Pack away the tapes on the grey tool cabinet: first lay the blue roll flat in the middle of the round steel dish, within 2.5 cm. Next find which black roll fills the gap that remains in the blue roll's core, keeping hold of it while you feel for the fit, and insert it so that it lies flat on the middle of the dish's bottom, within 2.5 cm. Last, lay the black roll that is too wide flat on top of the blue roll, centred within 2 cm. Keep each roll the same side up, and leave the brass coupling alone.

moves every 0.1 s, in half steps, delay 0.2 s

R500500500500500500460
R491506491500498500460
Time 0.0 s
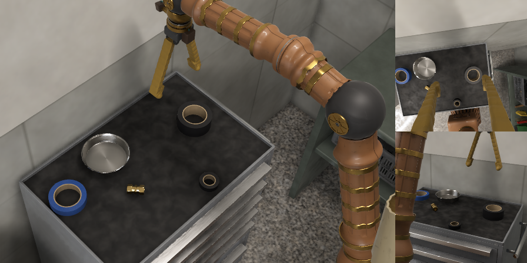C553 R507851563500600500569500573140

R475516477500494500460
R457528460500484500500
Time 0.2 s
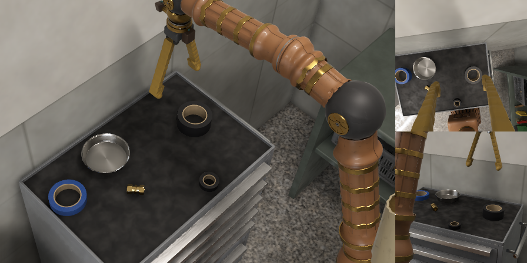C553 R507851562500600500569500573140

R444536448500474500460
R439542442500466500460
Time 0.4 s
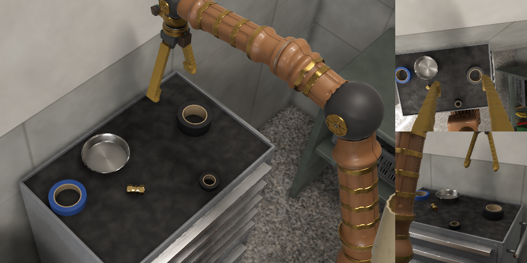C553 R504853559500600500566500575133

R435542439500462502460
R435542439498460502460
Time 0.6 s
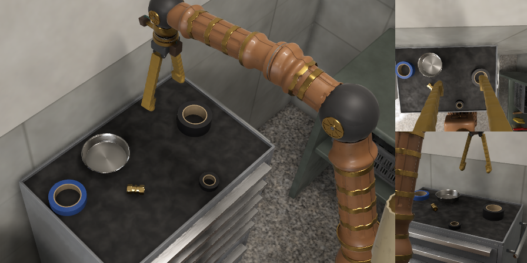C553 R497857553501600501557499582116

R435542439498462502460
R435542441498462502460
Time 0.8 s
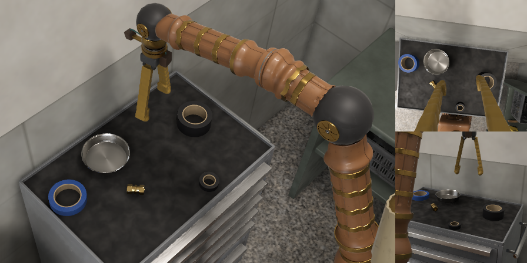C553 R488863545501600501541499591093

R435542441500462502460
R437544440500462502460
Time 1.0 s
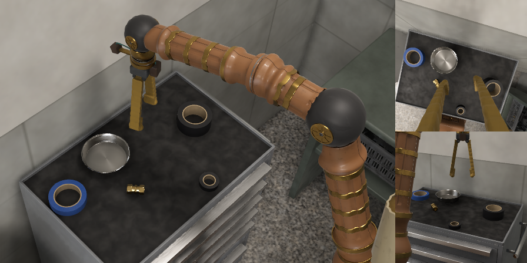C553 R483867540501600500531499595080

R437542440498462502460
R437542442498460502460
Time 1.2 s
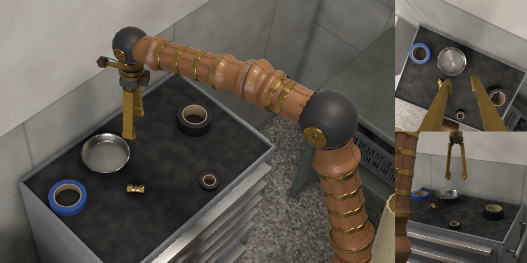C553 R474873532501600501514499599057

R435542441498460502460
R435542439498462502468
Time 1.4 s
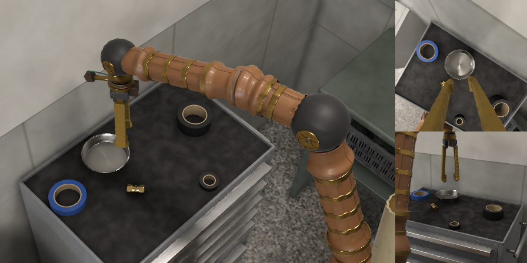C553 R469876527501600501503499600044

R435542439498462502500
R435544439500462502500
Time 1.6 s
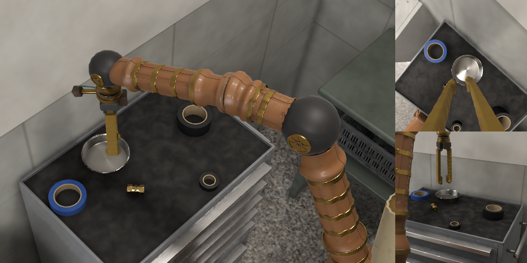C553 R462881521501600501488500599026

R435542441500462502500
R437542442498462502500
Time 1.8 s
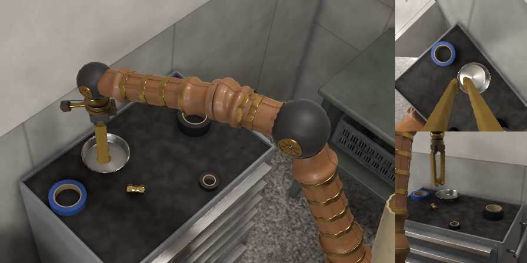C553 R455886514501600500474500596008

R437542442498462502500
R439540444498464504500
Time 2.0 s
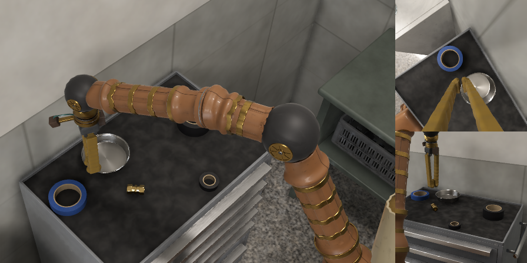C553 R448890508501600501460500592005

R446538449498470504500
R455528458500480502500
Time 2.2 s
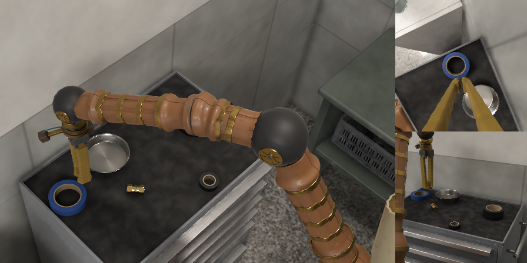C553 R441895502501600501447500585005

R466522467500490502500
R478512479
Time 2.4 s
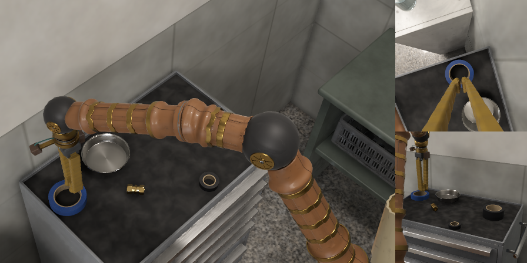C553 R435899497501600500439500579005

R493504493
hold
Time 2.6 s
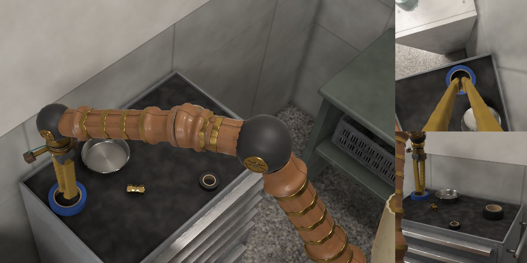C553 R432901493501600501437500577005

hold
hold
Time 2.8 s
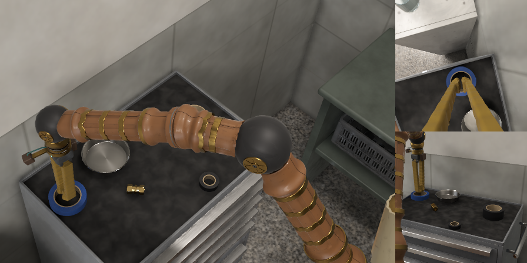C553 R432901493500600500437500578005

hold
R500502500500498500500
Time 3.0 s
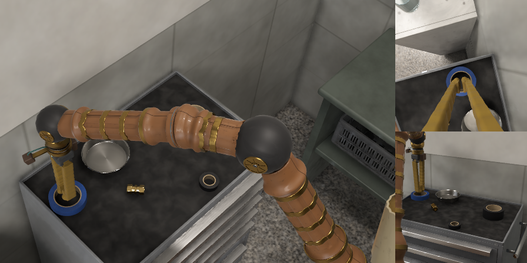C553 R432901493500600500437500578005

R500518500
R502532500
R502536500
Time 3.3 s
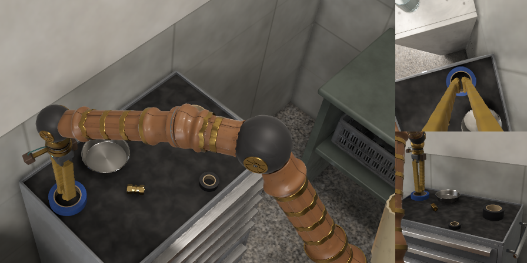C553 R432901493500600500436500577005

R502530500500500500530
R500520500
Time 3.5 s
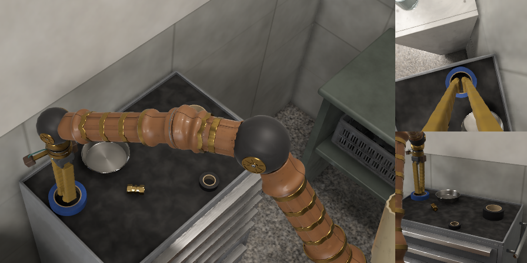C553 R432905493500600500436500577005

R500508500
hold
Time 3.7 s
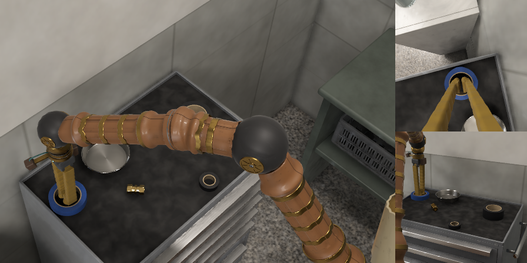C553 R432909493500600500436500577005

hold
hold
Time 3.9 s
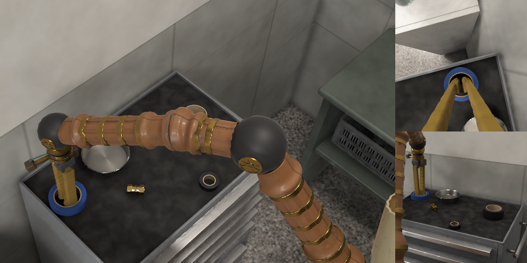C553 R432910493500600500436500577011

hold
hold
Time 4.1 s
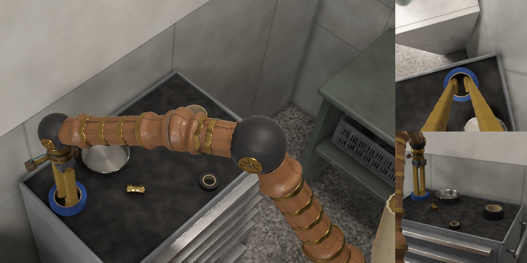C553 R432910493500600500436500577021

hold
hold
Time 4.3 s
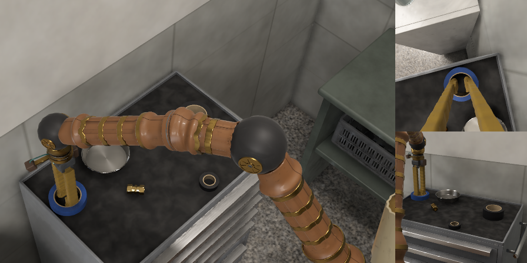C553 R432910493500600500436500577023

hold
hold
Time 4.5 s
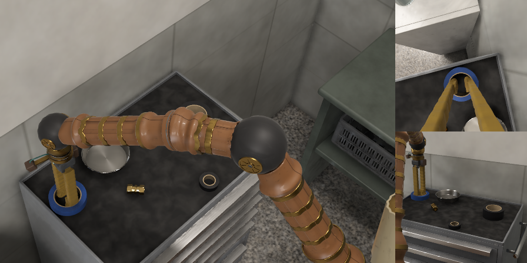C553 R432910493500600500436500577024

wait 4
R502482500
R504462502
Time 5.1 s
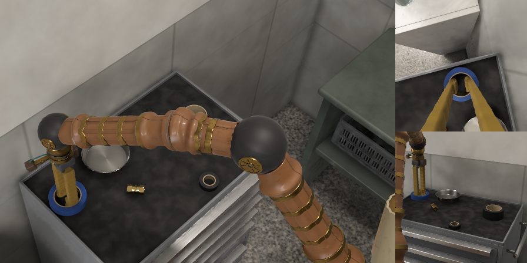C553 R432910493500600500436500577025

R508444513
R519438529500496500500
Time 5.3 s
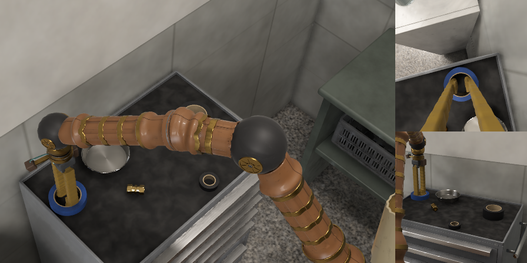C553 R432909493500600500436500577025

R534446551500494500500
R546460568500494500500
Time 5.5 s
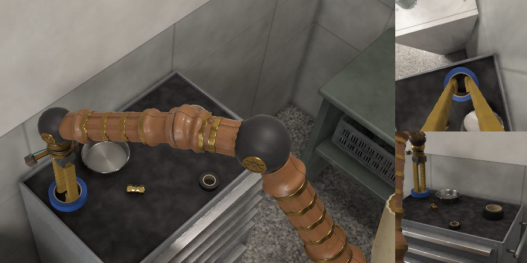C553 R433903494500600500436500577025

R553478577500492498500
R554488580500492498500
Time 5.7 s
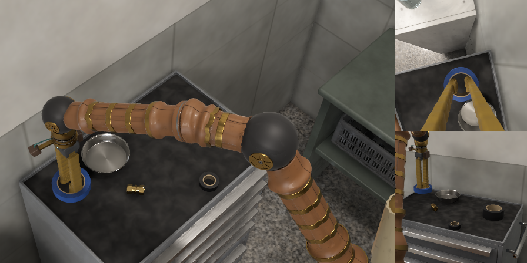C553 R436897499499600500434499575025

R552496579500492500500
R549502575502494500500
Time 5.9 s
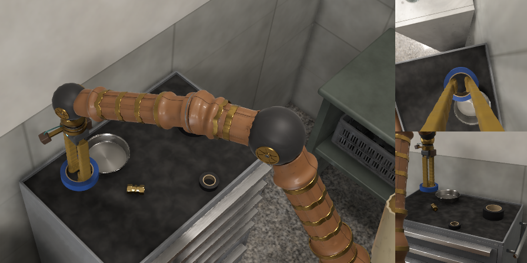C553 R442894508500600500432500574025

R544506564502494498500
R538506553
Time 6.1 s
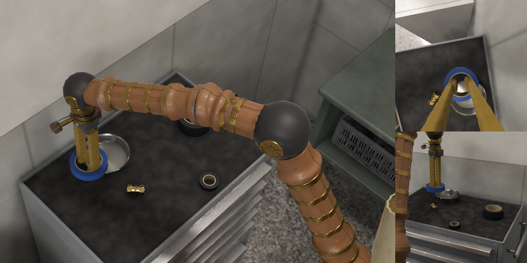C553 R447894516499600499430500572025

R529504542502496498500
R519502529
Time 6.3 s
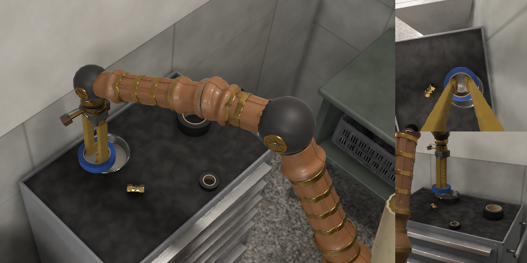C553 R452894523499600499429500570025

R510500515
hold
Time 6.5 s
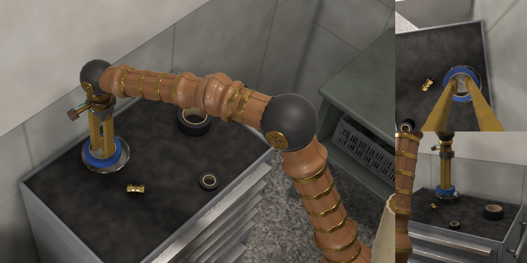C553 R456895528500600499428500569025

hold
R500498500
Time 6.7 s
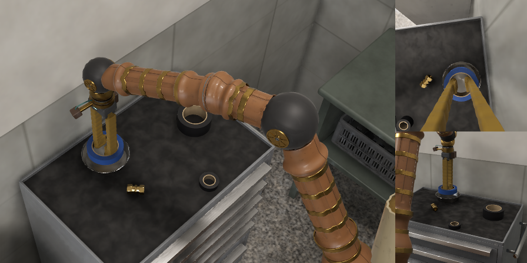C553 R457895530500600500427500569025

hold
hold
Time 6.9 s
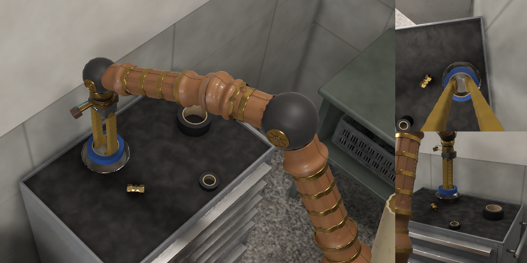C553 R457895530500600500427500569025

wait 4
R500516500
R500532502
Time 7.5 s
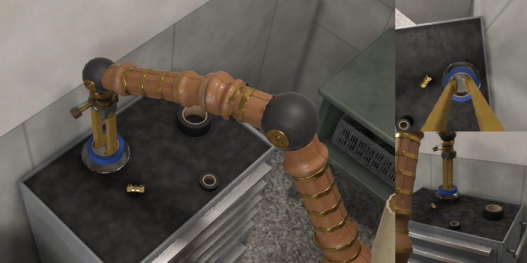C553 R457895530500600500427500569025

R500540502
R500536500
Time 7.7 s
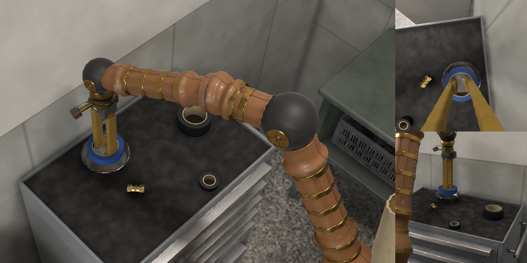C553 R457896530500600500427500569025

R500530498
R500520500500500500490
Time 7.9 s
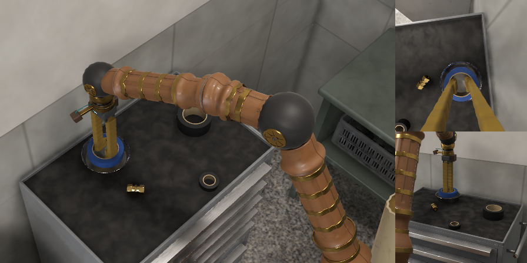C553 R457901531500600500427500569025

R500512500500500500490
R500508500500500500490
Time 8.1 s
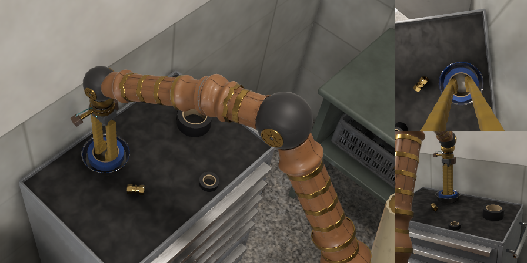C553 R457904530500600500427500569025

hold
R502500500500500500490
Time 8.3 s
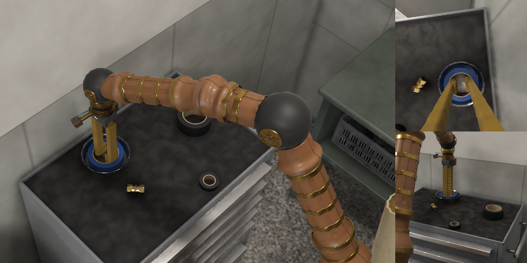C553 R457906530500600500427500569025

R502498500500500500493
hold
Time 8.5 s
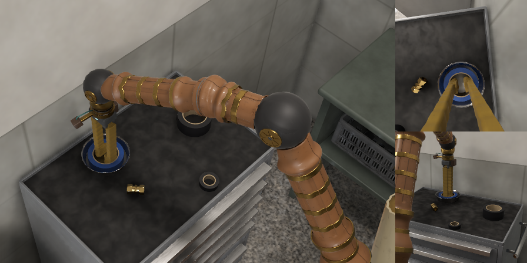C553 R457906530500600500427500569015

hold
hold
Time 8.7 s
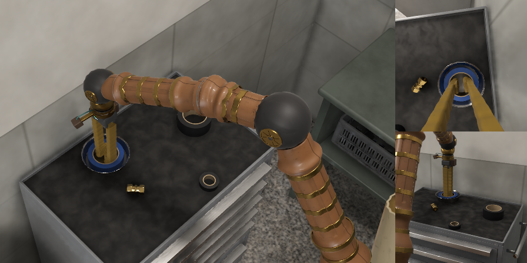C553 R457906530500600500427500569015

hold
hold
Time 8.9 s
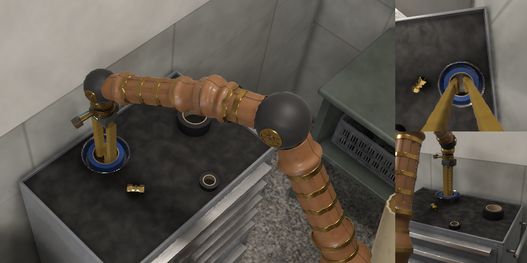C553 R457906530500600500427500569007

R500472500
R504446499
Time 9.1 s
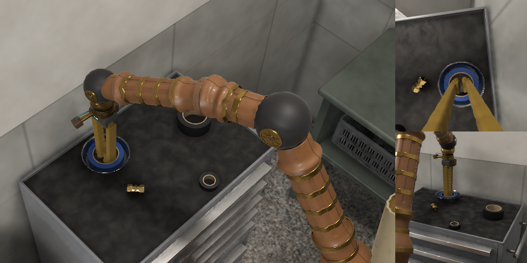C553 R457906530500600500427500569007

R527438495507500495500
R554450491514500488516
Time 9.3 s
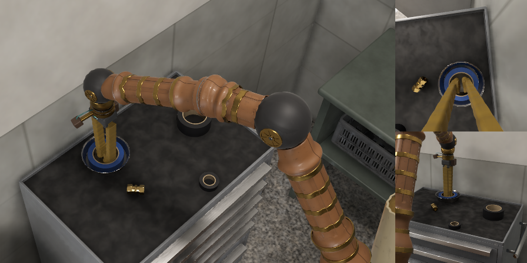C553 R457904530500600500427500569007

R584470487521500480500
R605488483525500475500
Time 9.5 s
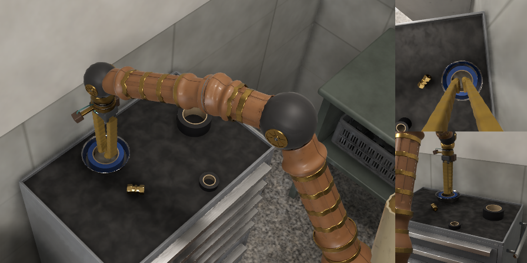C553 R459898530501600502427500569007

R613496482528500473500
R615496482528500471500
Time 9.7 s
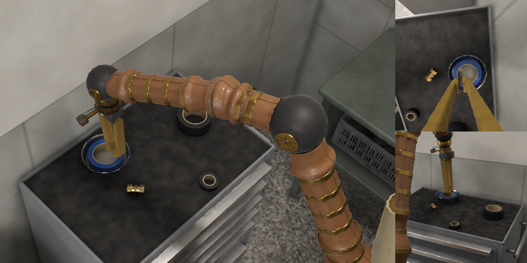C553 R468894529508599509427499569007

R615500480528500469500
R615504480530502470500
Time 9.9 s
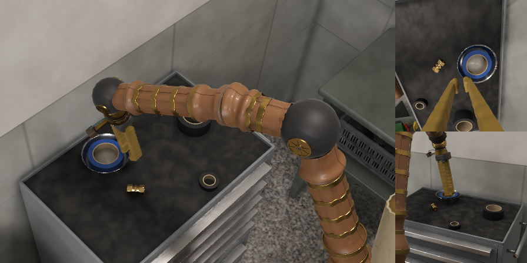C553 R480894527516597519427499569021

R615510480530502470500
R613516482528502469500
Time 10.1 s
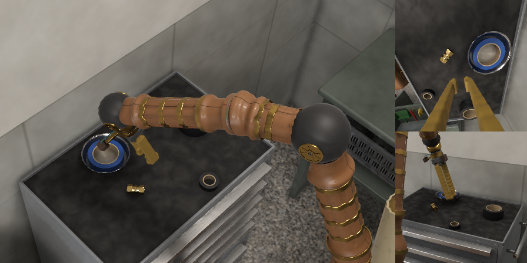C553 R492894525526592529427499568023

R611520482528500471500
R607520481528500471500
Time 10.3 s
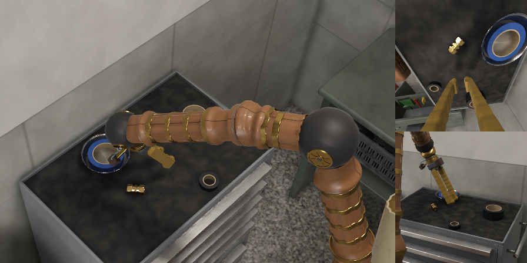C553 R505895522535586538427499569023

R597516482523502475500
R582514486519502478500
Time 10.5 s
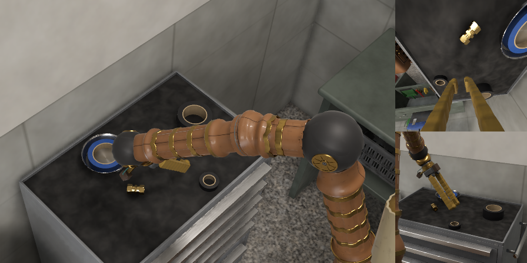C553 R516897520543577547427499568023

R564512490512502485500
R545510492505502493500
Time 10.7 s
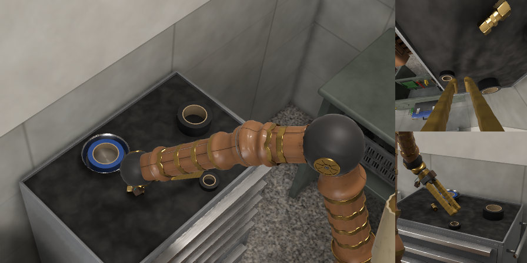C553 R527899518549569554427499568023

R525504493502502496500
hold
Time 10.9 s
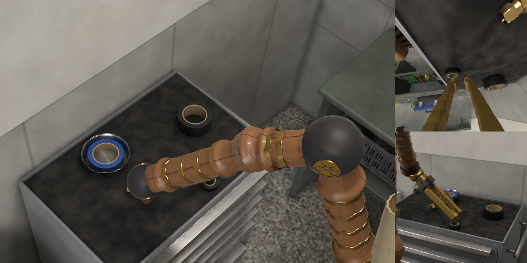C553 R534900517553563557427499568023

R502500500
hold
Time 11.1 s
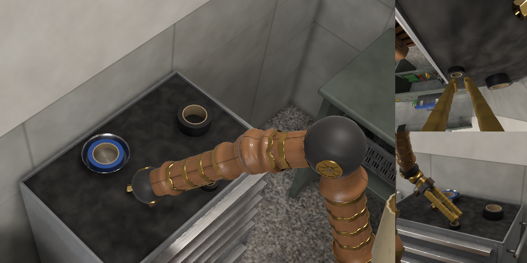C553 R537901517553562558427499568023

R500500500
hold
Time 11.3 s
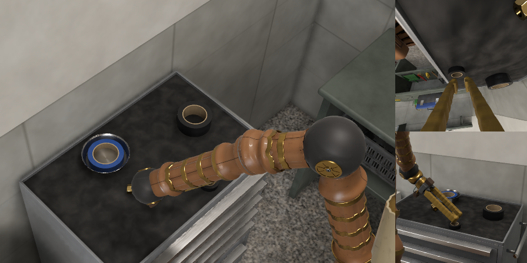C553 R537901517554561558427499569023

hold
hold
R493506507
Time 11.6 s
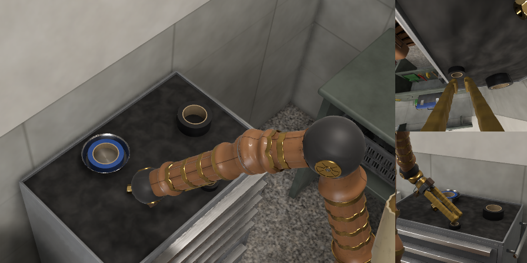C553 R537901517554561557427500569023

R486514514
R490520513
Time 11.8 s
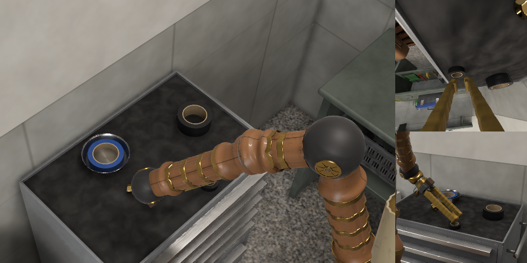C553 R537901517554561557427499569023

R495520507
R500518502
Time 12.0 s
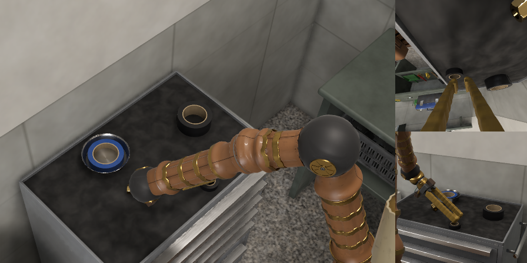C553 R536903519554562557428500569023

R500516500500500500486
R500512500
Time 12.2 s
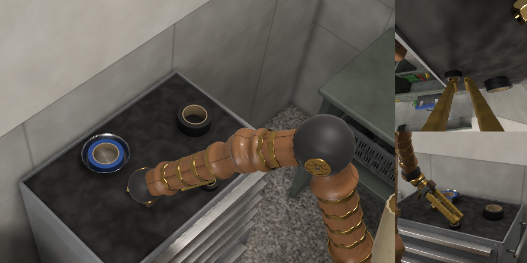C553 R535905519554561557428500569023

R500506500
hold
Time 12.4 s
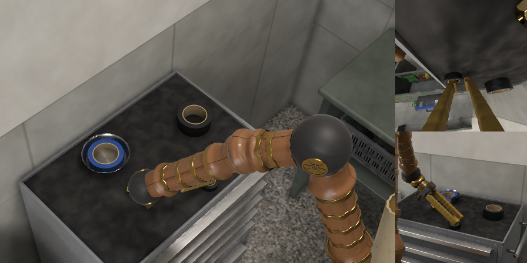C553 R535906519554561557428500569023

hold
hold
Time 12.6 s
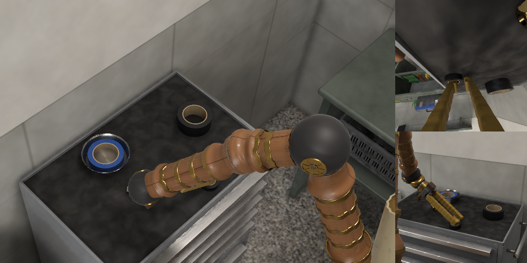C553 R535907519554561557428500569021

hold
hold
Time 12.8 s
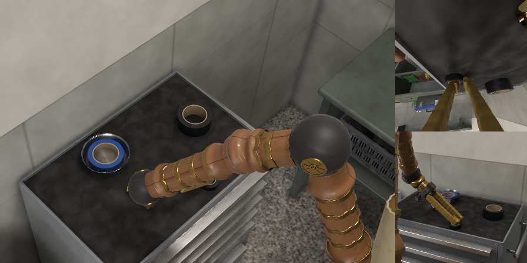C553 R535907519554561557428500569015

R500500500500500500494
hold
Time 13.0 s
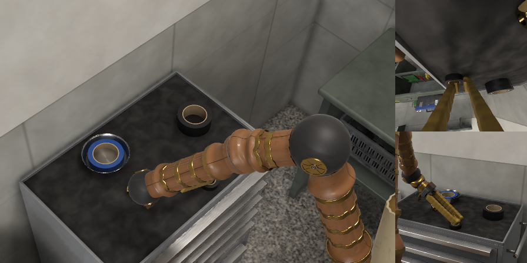C553 R535907519554561557428500569014

hold
R498480500
R492460501500500500504
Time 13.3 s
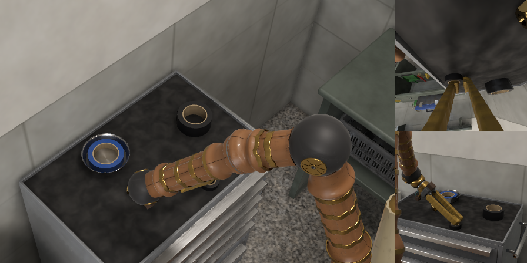C553 R535907519554561557428500569013

R463450507
R432450513502500502500
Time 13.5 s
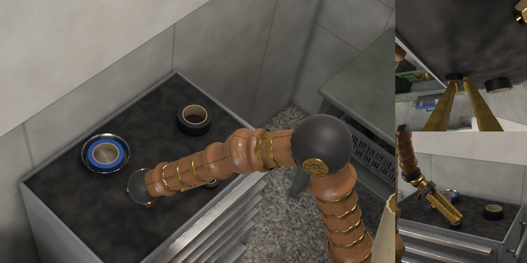C553 R535904519554561557427500569013

R407462516505500505500
R397472519509500507500
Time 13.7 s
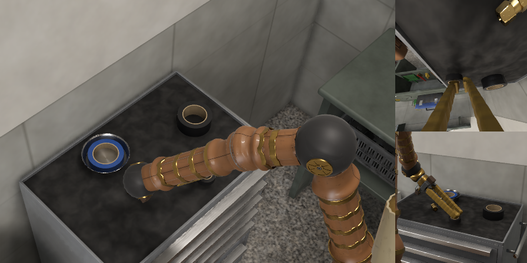C553 R530899520554562557428500569013

R393478521511498507500
R391478520511498509500
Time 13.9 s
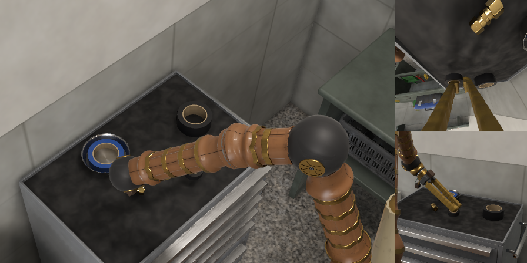C553 R519895522553562558428497569013

R390482522511498511500
R390486522511498511500
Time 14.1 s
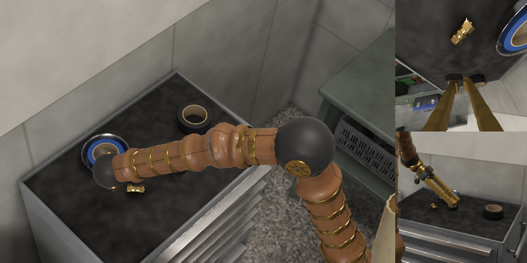C553 R508893524551562560428493569013

R390492522513498512500
R389498520513498512500
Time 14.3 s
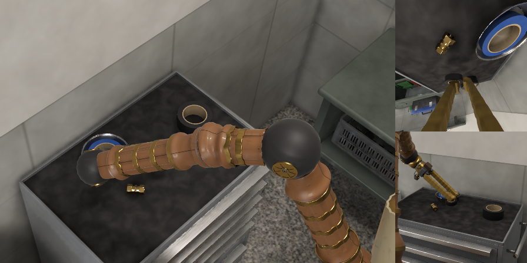C553 R496891527549562562429488569013

R391500520511496509500
R396500521511496509500
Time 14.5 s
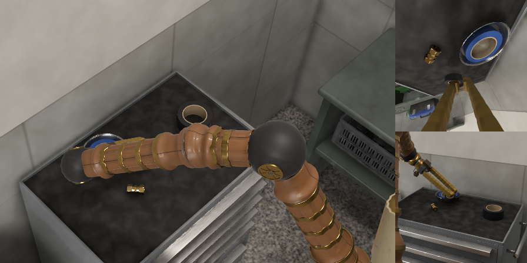C553 R484890529547561564430482569013

R411502519509498509500
R426502515507498507500
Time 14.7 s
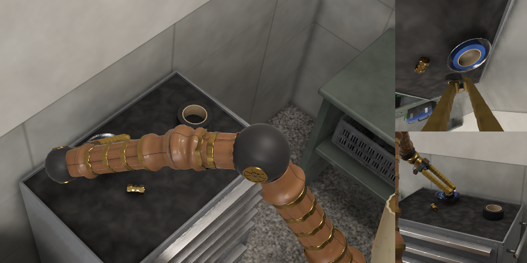C553 R472890531545560566430478568013

R442504511
R461506507
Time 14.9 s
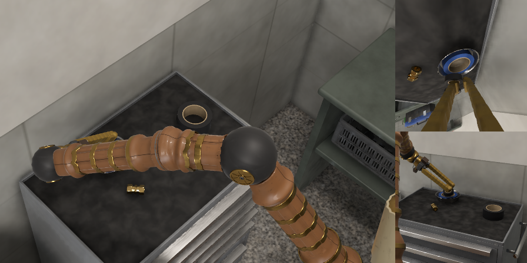C553 R463890533543560568431474567013

R479506503
hold
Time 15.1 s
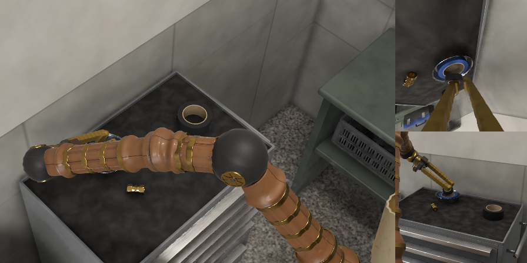C553 R457891534542559568431473567013

hold
hold
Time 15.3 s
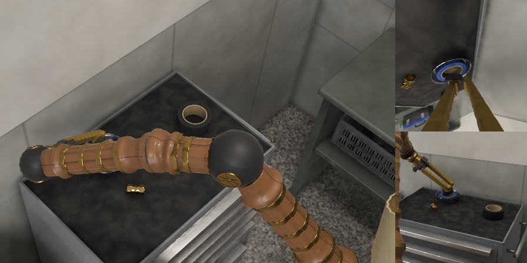C553 R455891534542559569430472566013

R500500500
R500502500
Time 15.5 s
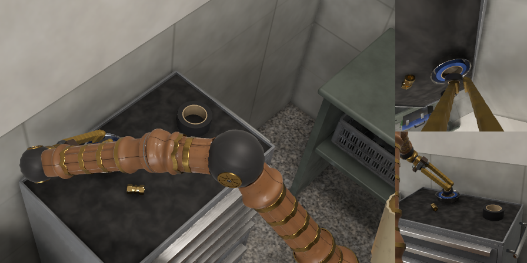C553 R456891534542559569430472566013

R500506500
R502506500
R502508500
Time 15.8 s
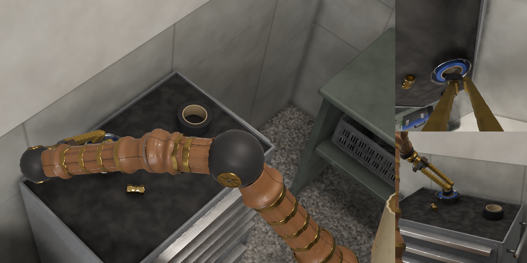C553 R455892534542559569430472566013

R500508500
R500510500
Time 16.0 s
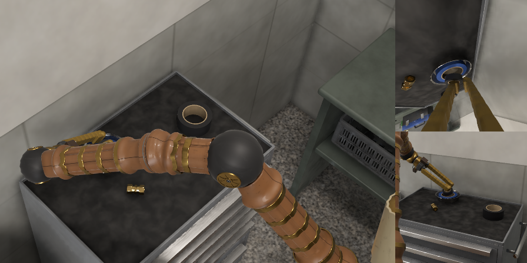C553 R456892534542559569430472566013

R500510500
R500510500
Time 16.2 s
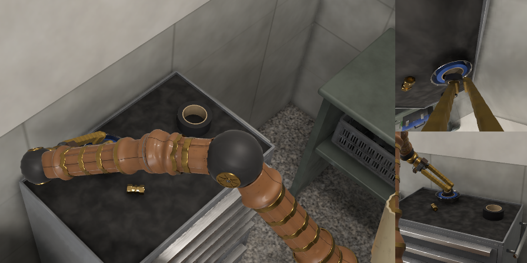C553 R456893534542559569430472566013

R500510500
R500512500
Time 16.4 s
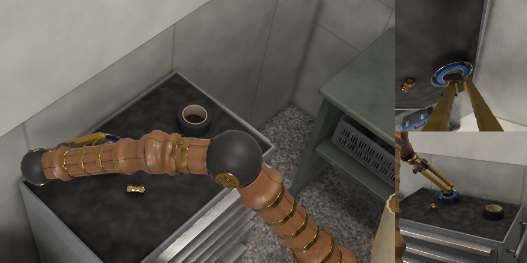C553 R456895534542559569430472566013

R500512500
R500510500
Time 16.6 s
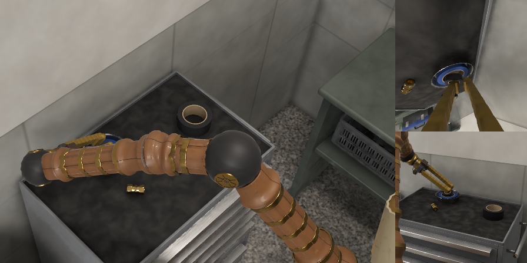C553 R456896534542559569430472566013

R500510500
R502510500
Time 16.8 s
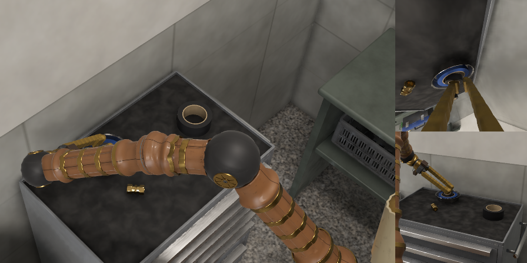C553 R455897534542559569430472566013

R502510500
R500510500
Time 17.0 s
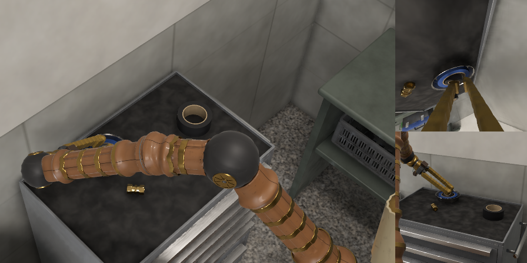C553 R455898534542559569430472566013

R498512500
R500498500
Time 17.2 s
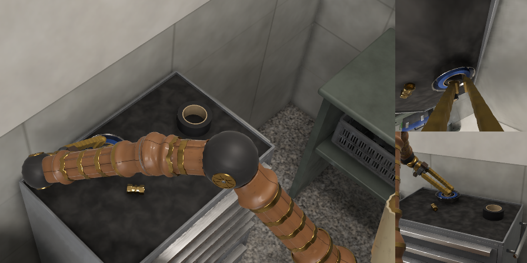C553 R456899534542559569430472566013

hold
hold
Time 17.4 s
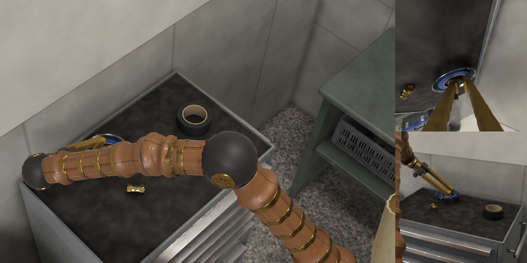C553 R456900535542559569430473566013

R500500500
hold
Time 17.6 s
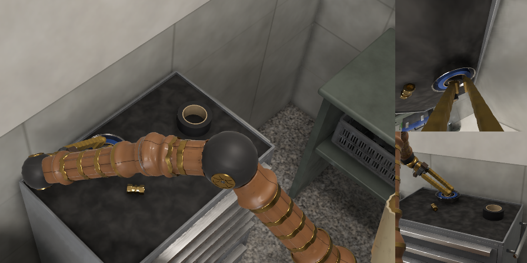C553 R456900534542559569430472566013

hold
R500500500500500500510
R500500500500500500507
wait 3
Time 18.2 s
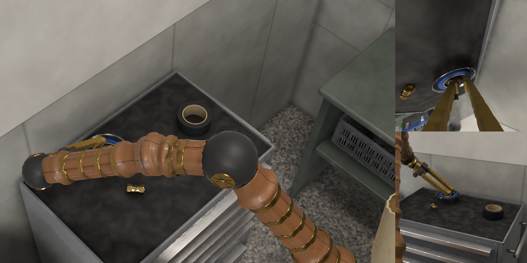C553 R456900534542559569430472566013

hold
R500498500
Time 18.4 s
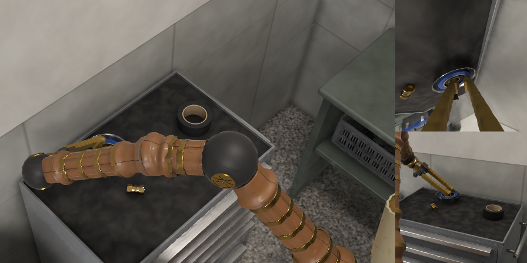C553 R456900534542559569430472566020

R500484500
R502468500
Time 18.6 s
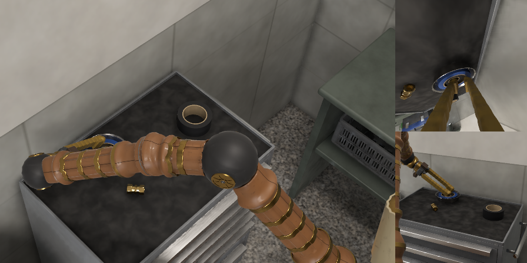C553 R456900534542559569430472566020

R519464508494500503500
R543468524487498504487
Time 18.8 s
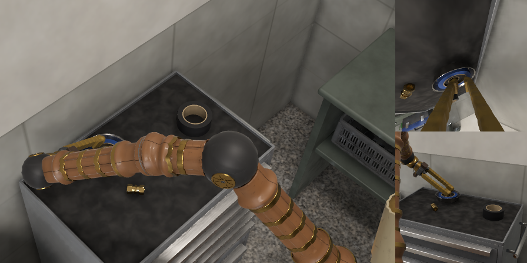C553 R456899535542559569430472566020

R566476537481496510500
R579486542474496515500
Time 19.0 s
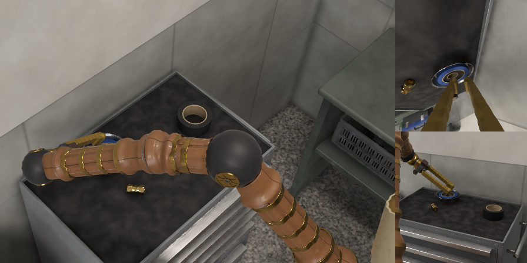C553 R457895535541561568431473567020

R585490543468496516500
R585492545466496516500
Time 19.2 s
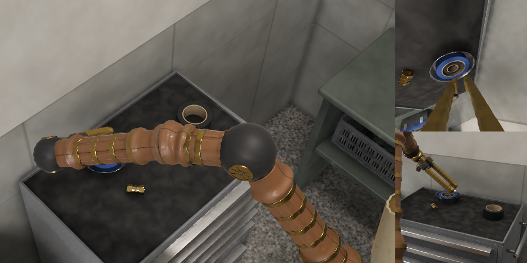C553 R464892539538566564430475567020

R583492545468496516500
R583492545468496516500
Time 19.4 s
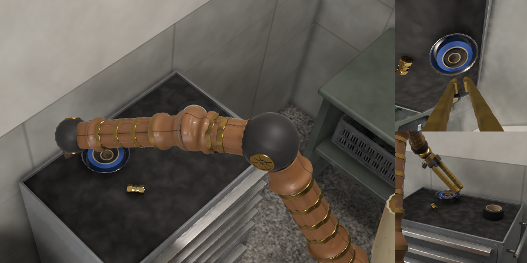C553 R473891544533575557431478569014

R585498545468496516500
R585502545468496516500
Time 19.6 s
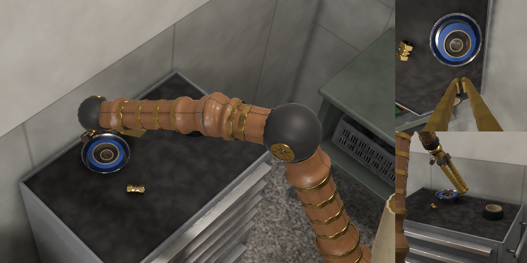C553 R482891549528583548431483570004

R585506545468496516500
R583508545470496516500
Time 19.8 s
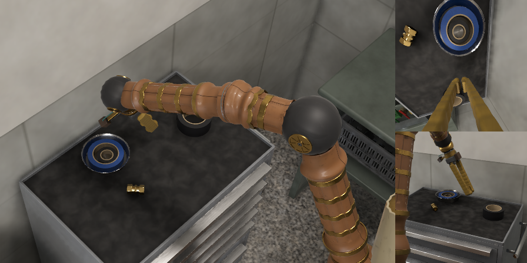C553 R491890554522590538430487571004

R583510543470496514500
R580512540470496514500
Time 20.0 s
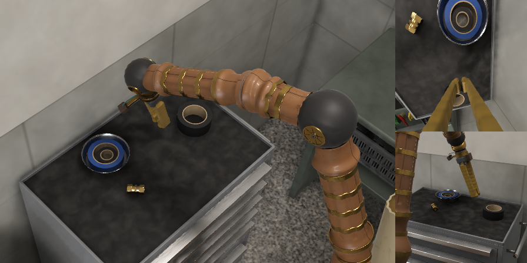C553 R500891558515595527430491571004

R572510537474496513500
R562508534481496510500
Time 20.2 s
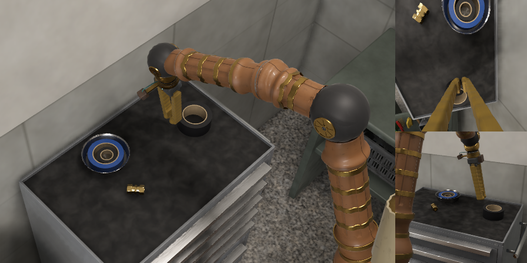C553 R509892563509598516429495570004

R547506526487498504500
R536504519494500501500
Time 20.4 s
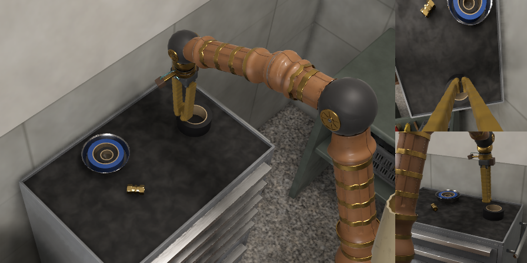C553 R517894567503600506428498570004

R521502511498500500500
hold
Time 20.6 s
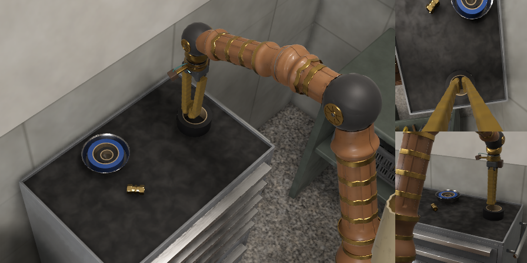C553 R523894570500600501428499569004

R502500500
hold
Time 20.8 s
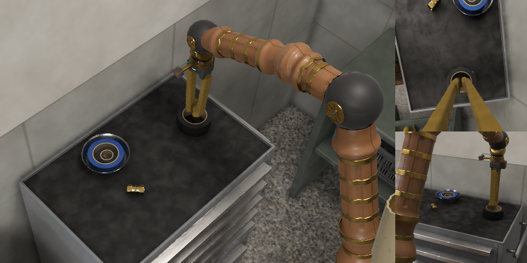C553 R525895571500600500428500569004

R500500500
hold
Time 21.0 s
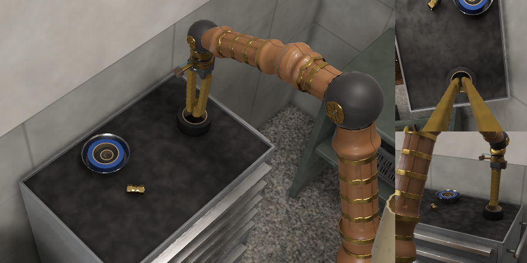C553 R526895572500600500428500569004

hold
R500514500
R500530502
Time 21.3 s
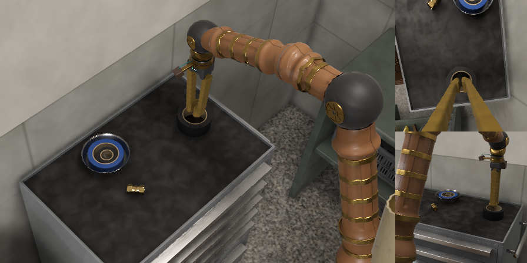C553 R526895572500600500428500569004

R500540502
R500538500
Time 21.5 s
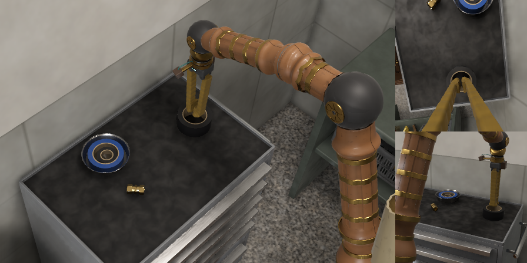C553 R526896572500600500428500569004

R500532500
R500522500500500500531
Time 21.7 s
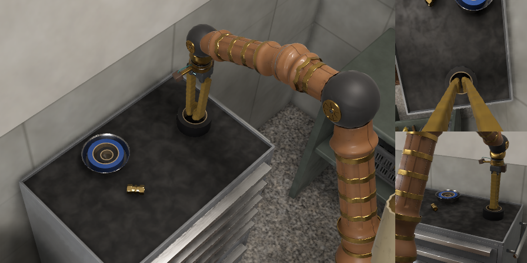C553 R526900572500600500428500569004

R500514500
R500508500
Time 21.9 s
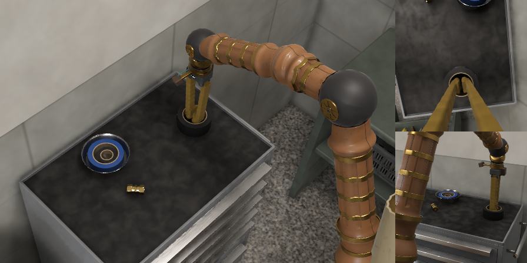C553 R526904572500600500428500569004

R500504500
hold
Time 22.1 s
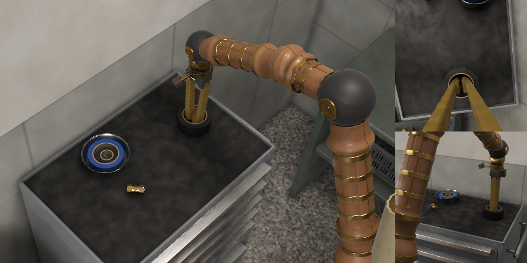C553 R526906572500600500428500569005

hold
hold
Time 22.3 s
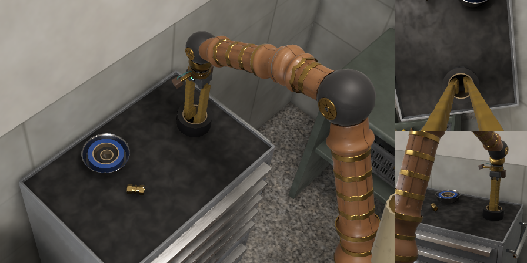C553 R526906572500600500428500569019

hold
hold
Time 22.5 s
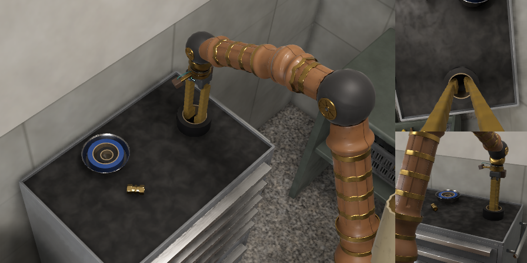C553 R526906572500600500428500569021

hold
hold
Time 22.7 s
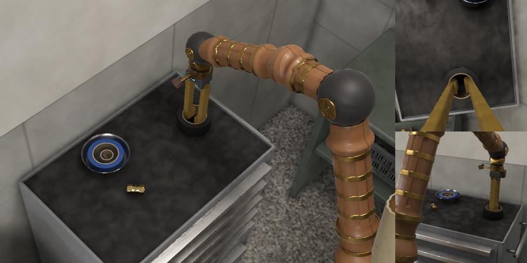C553 R526906572500600500428500569023

hold
R500496500
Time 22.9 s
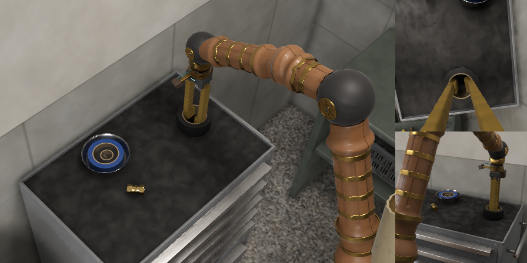C553 R526906572500600500428500569024

R500480500
R495460495
R472446482
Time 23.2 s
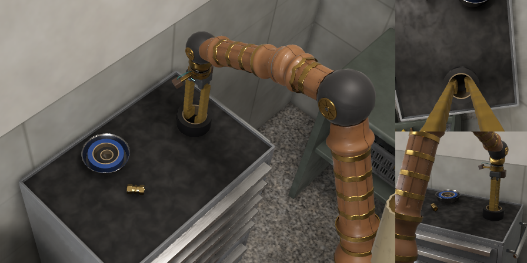C553 R526906572500600500428500569024

R448444467
R425456454
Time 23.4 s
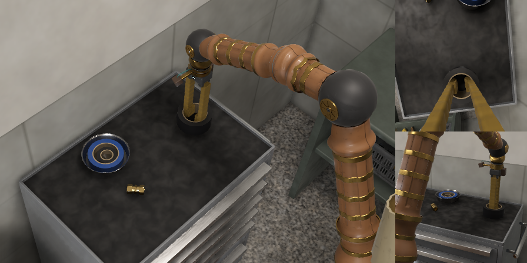C553 R525902571500600500428500569025

R412472446
R407482442
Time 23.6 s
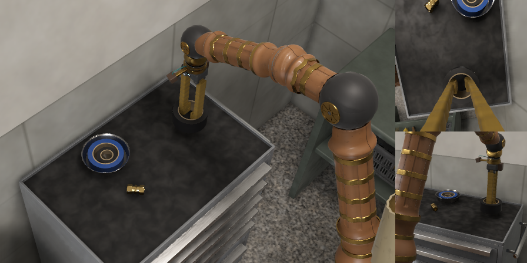C553 R520896568500600500428500569025

R407482442
R407484442
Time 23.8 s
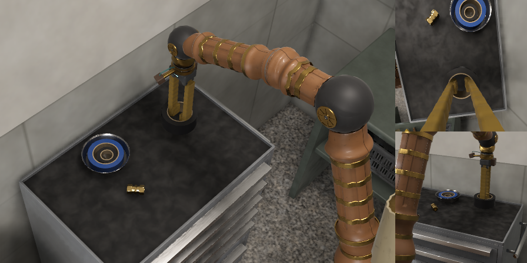C553 R510893563501600500428500569025

R405488441
R405496441
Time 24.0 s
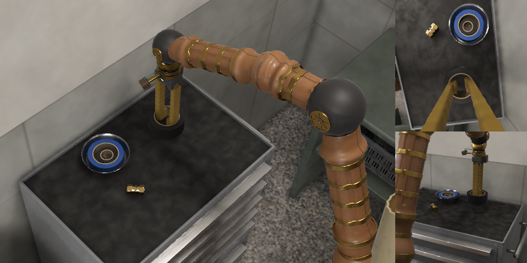C553 R500892556501600500428501569025

R406502444
R408504444
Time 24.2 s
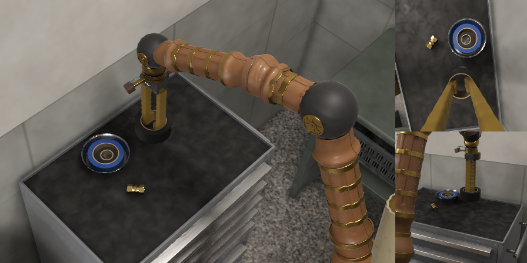C553 R490890550501600501428501569025

R410504444
R420504451
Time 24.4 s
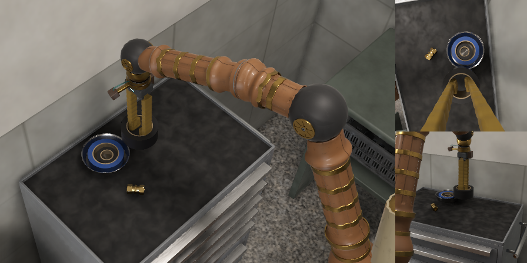C553 R480890544501600501428501569025

R433504459
R447502469
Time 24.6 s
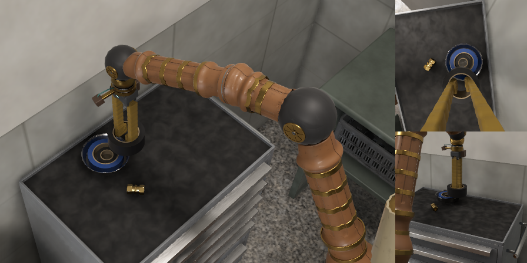C553 R470891538501600500428501569025

R463500477
R479500487
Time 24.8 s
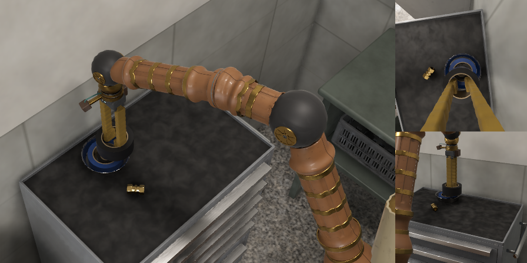C553 R462892533501600500428501569025

hold
hold
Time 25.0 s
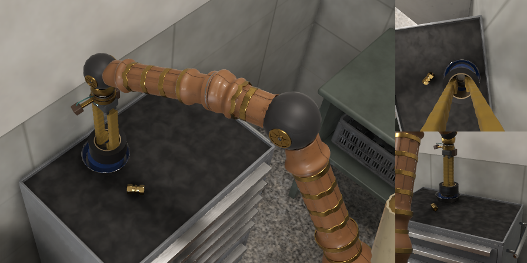C553 R458892531501600500428501569025

hold
hold
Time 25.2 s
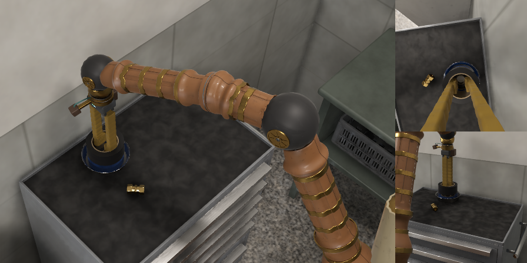C553 R457892530501600500428500569025

hold
hold
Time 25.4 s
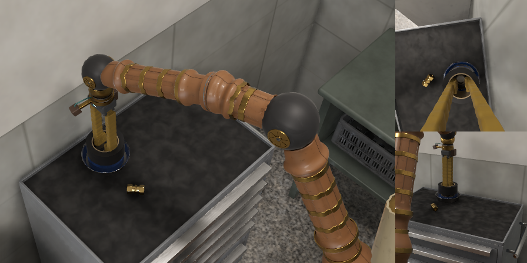C553 R457892530500600500428500569025

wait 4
R498508500
R498518500
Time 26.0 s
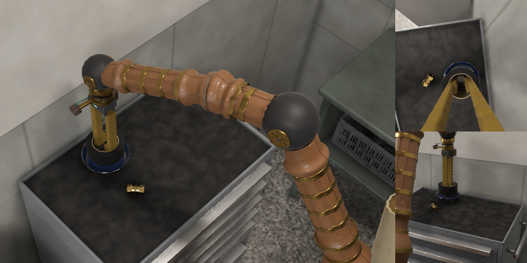C553 R457892530500600500428500569025

R500520500
R500514500500500500490
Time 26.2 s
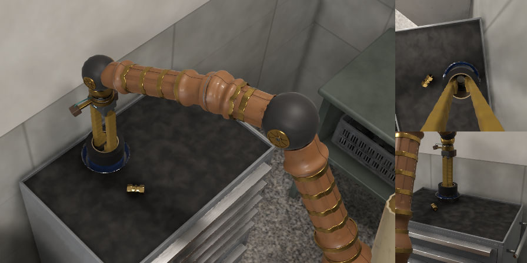C553 R457894530500600500428500569025

R500508500500500500490
R500504500500500500490
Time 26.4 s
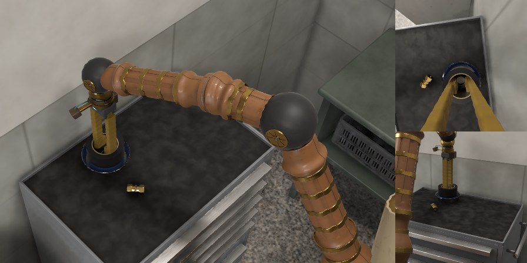C553 R457896530500600500428500569025

hold
R500502500500500500490
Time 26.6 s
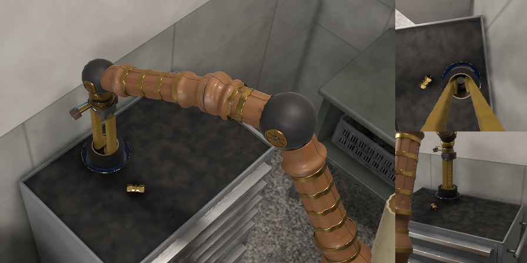C553 R457897530500600500428500569025

R500502500500500500491
R500500500500500500494
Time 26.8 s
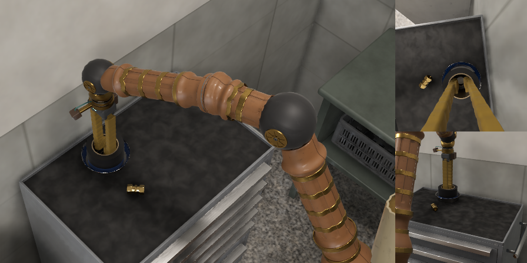C553 R457897530500600500428500569015

hold
hold
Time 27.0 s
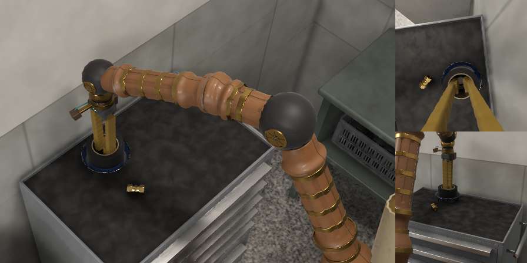C553 R457897530500600500428500569015

hold
R500480500
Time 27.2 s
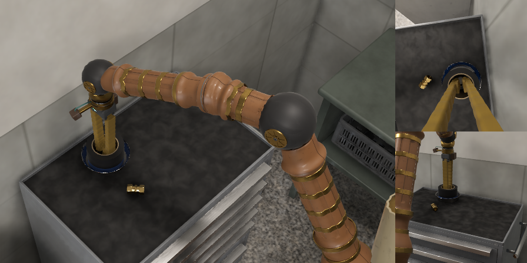C553 R457897530500600500428500569008

R500460500
R500440500
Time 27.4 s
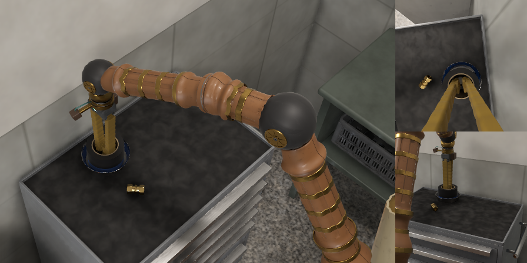C553 R457897530500600500428500569008

R502428498500500500540
R507420495500500500540
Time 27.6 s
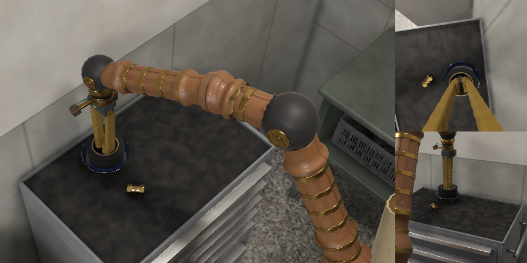C553 R457891530500600500428500569008

R509420489500500500540
R514430486500500500540
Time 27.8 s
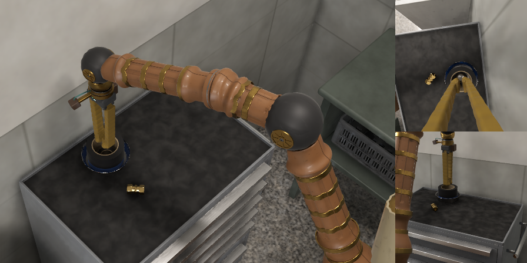C553 R457883530500600500428500569008

R516444484500500498540
R516456486498500498540
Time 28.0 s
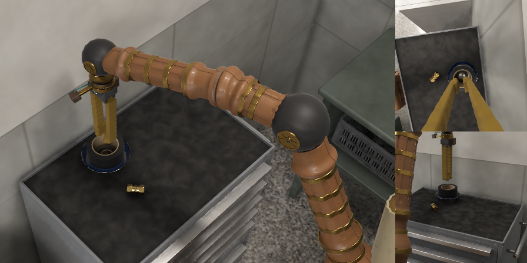C553 R458874528500600500428500569019

R511466489498500500538
R507482495
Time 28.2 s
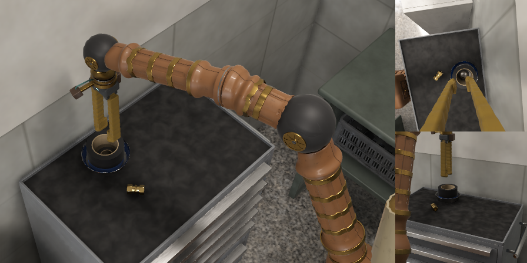C553 R460869527500600500428500569036

R502494498
hold
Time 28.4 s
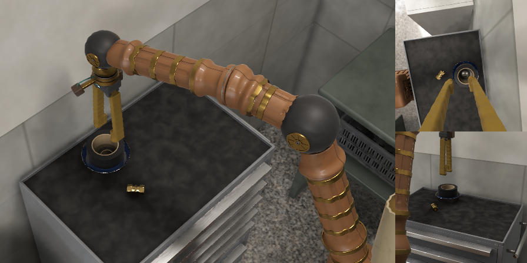C553 R461866526500600500428500569054

hold
hold
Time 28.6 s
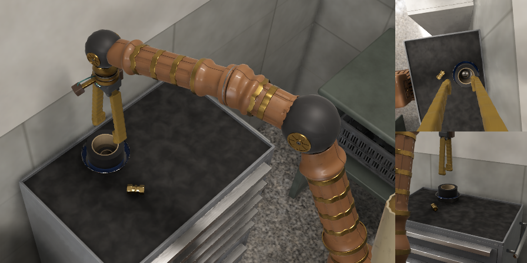C553 R461866526500600500428500569070

hold
hold
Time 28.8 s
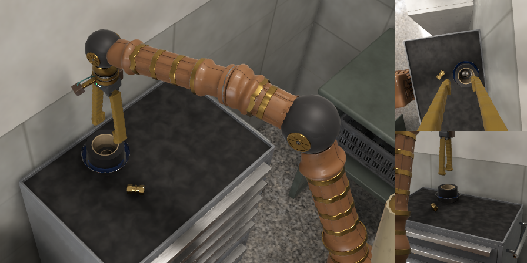C553 R461866526500600500428500569070

hold
hold
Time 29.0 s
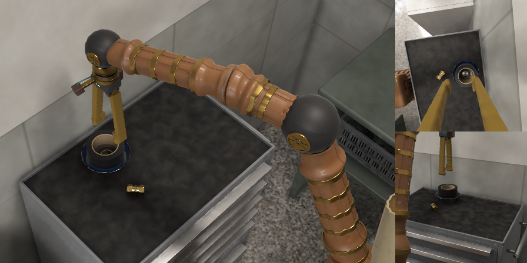C553 R461866526500600499428500569070

hold
hold
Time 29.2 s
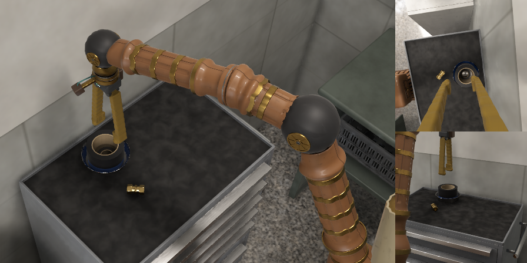C553 R461866526500600499428500569070

hold
hold
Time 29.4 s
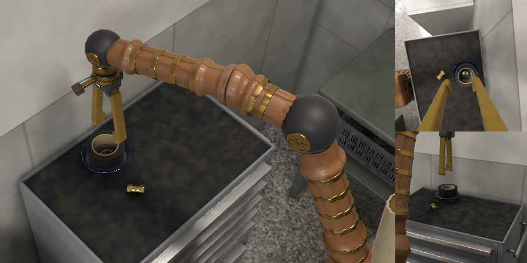C553 R461866526500600499428500569070

done
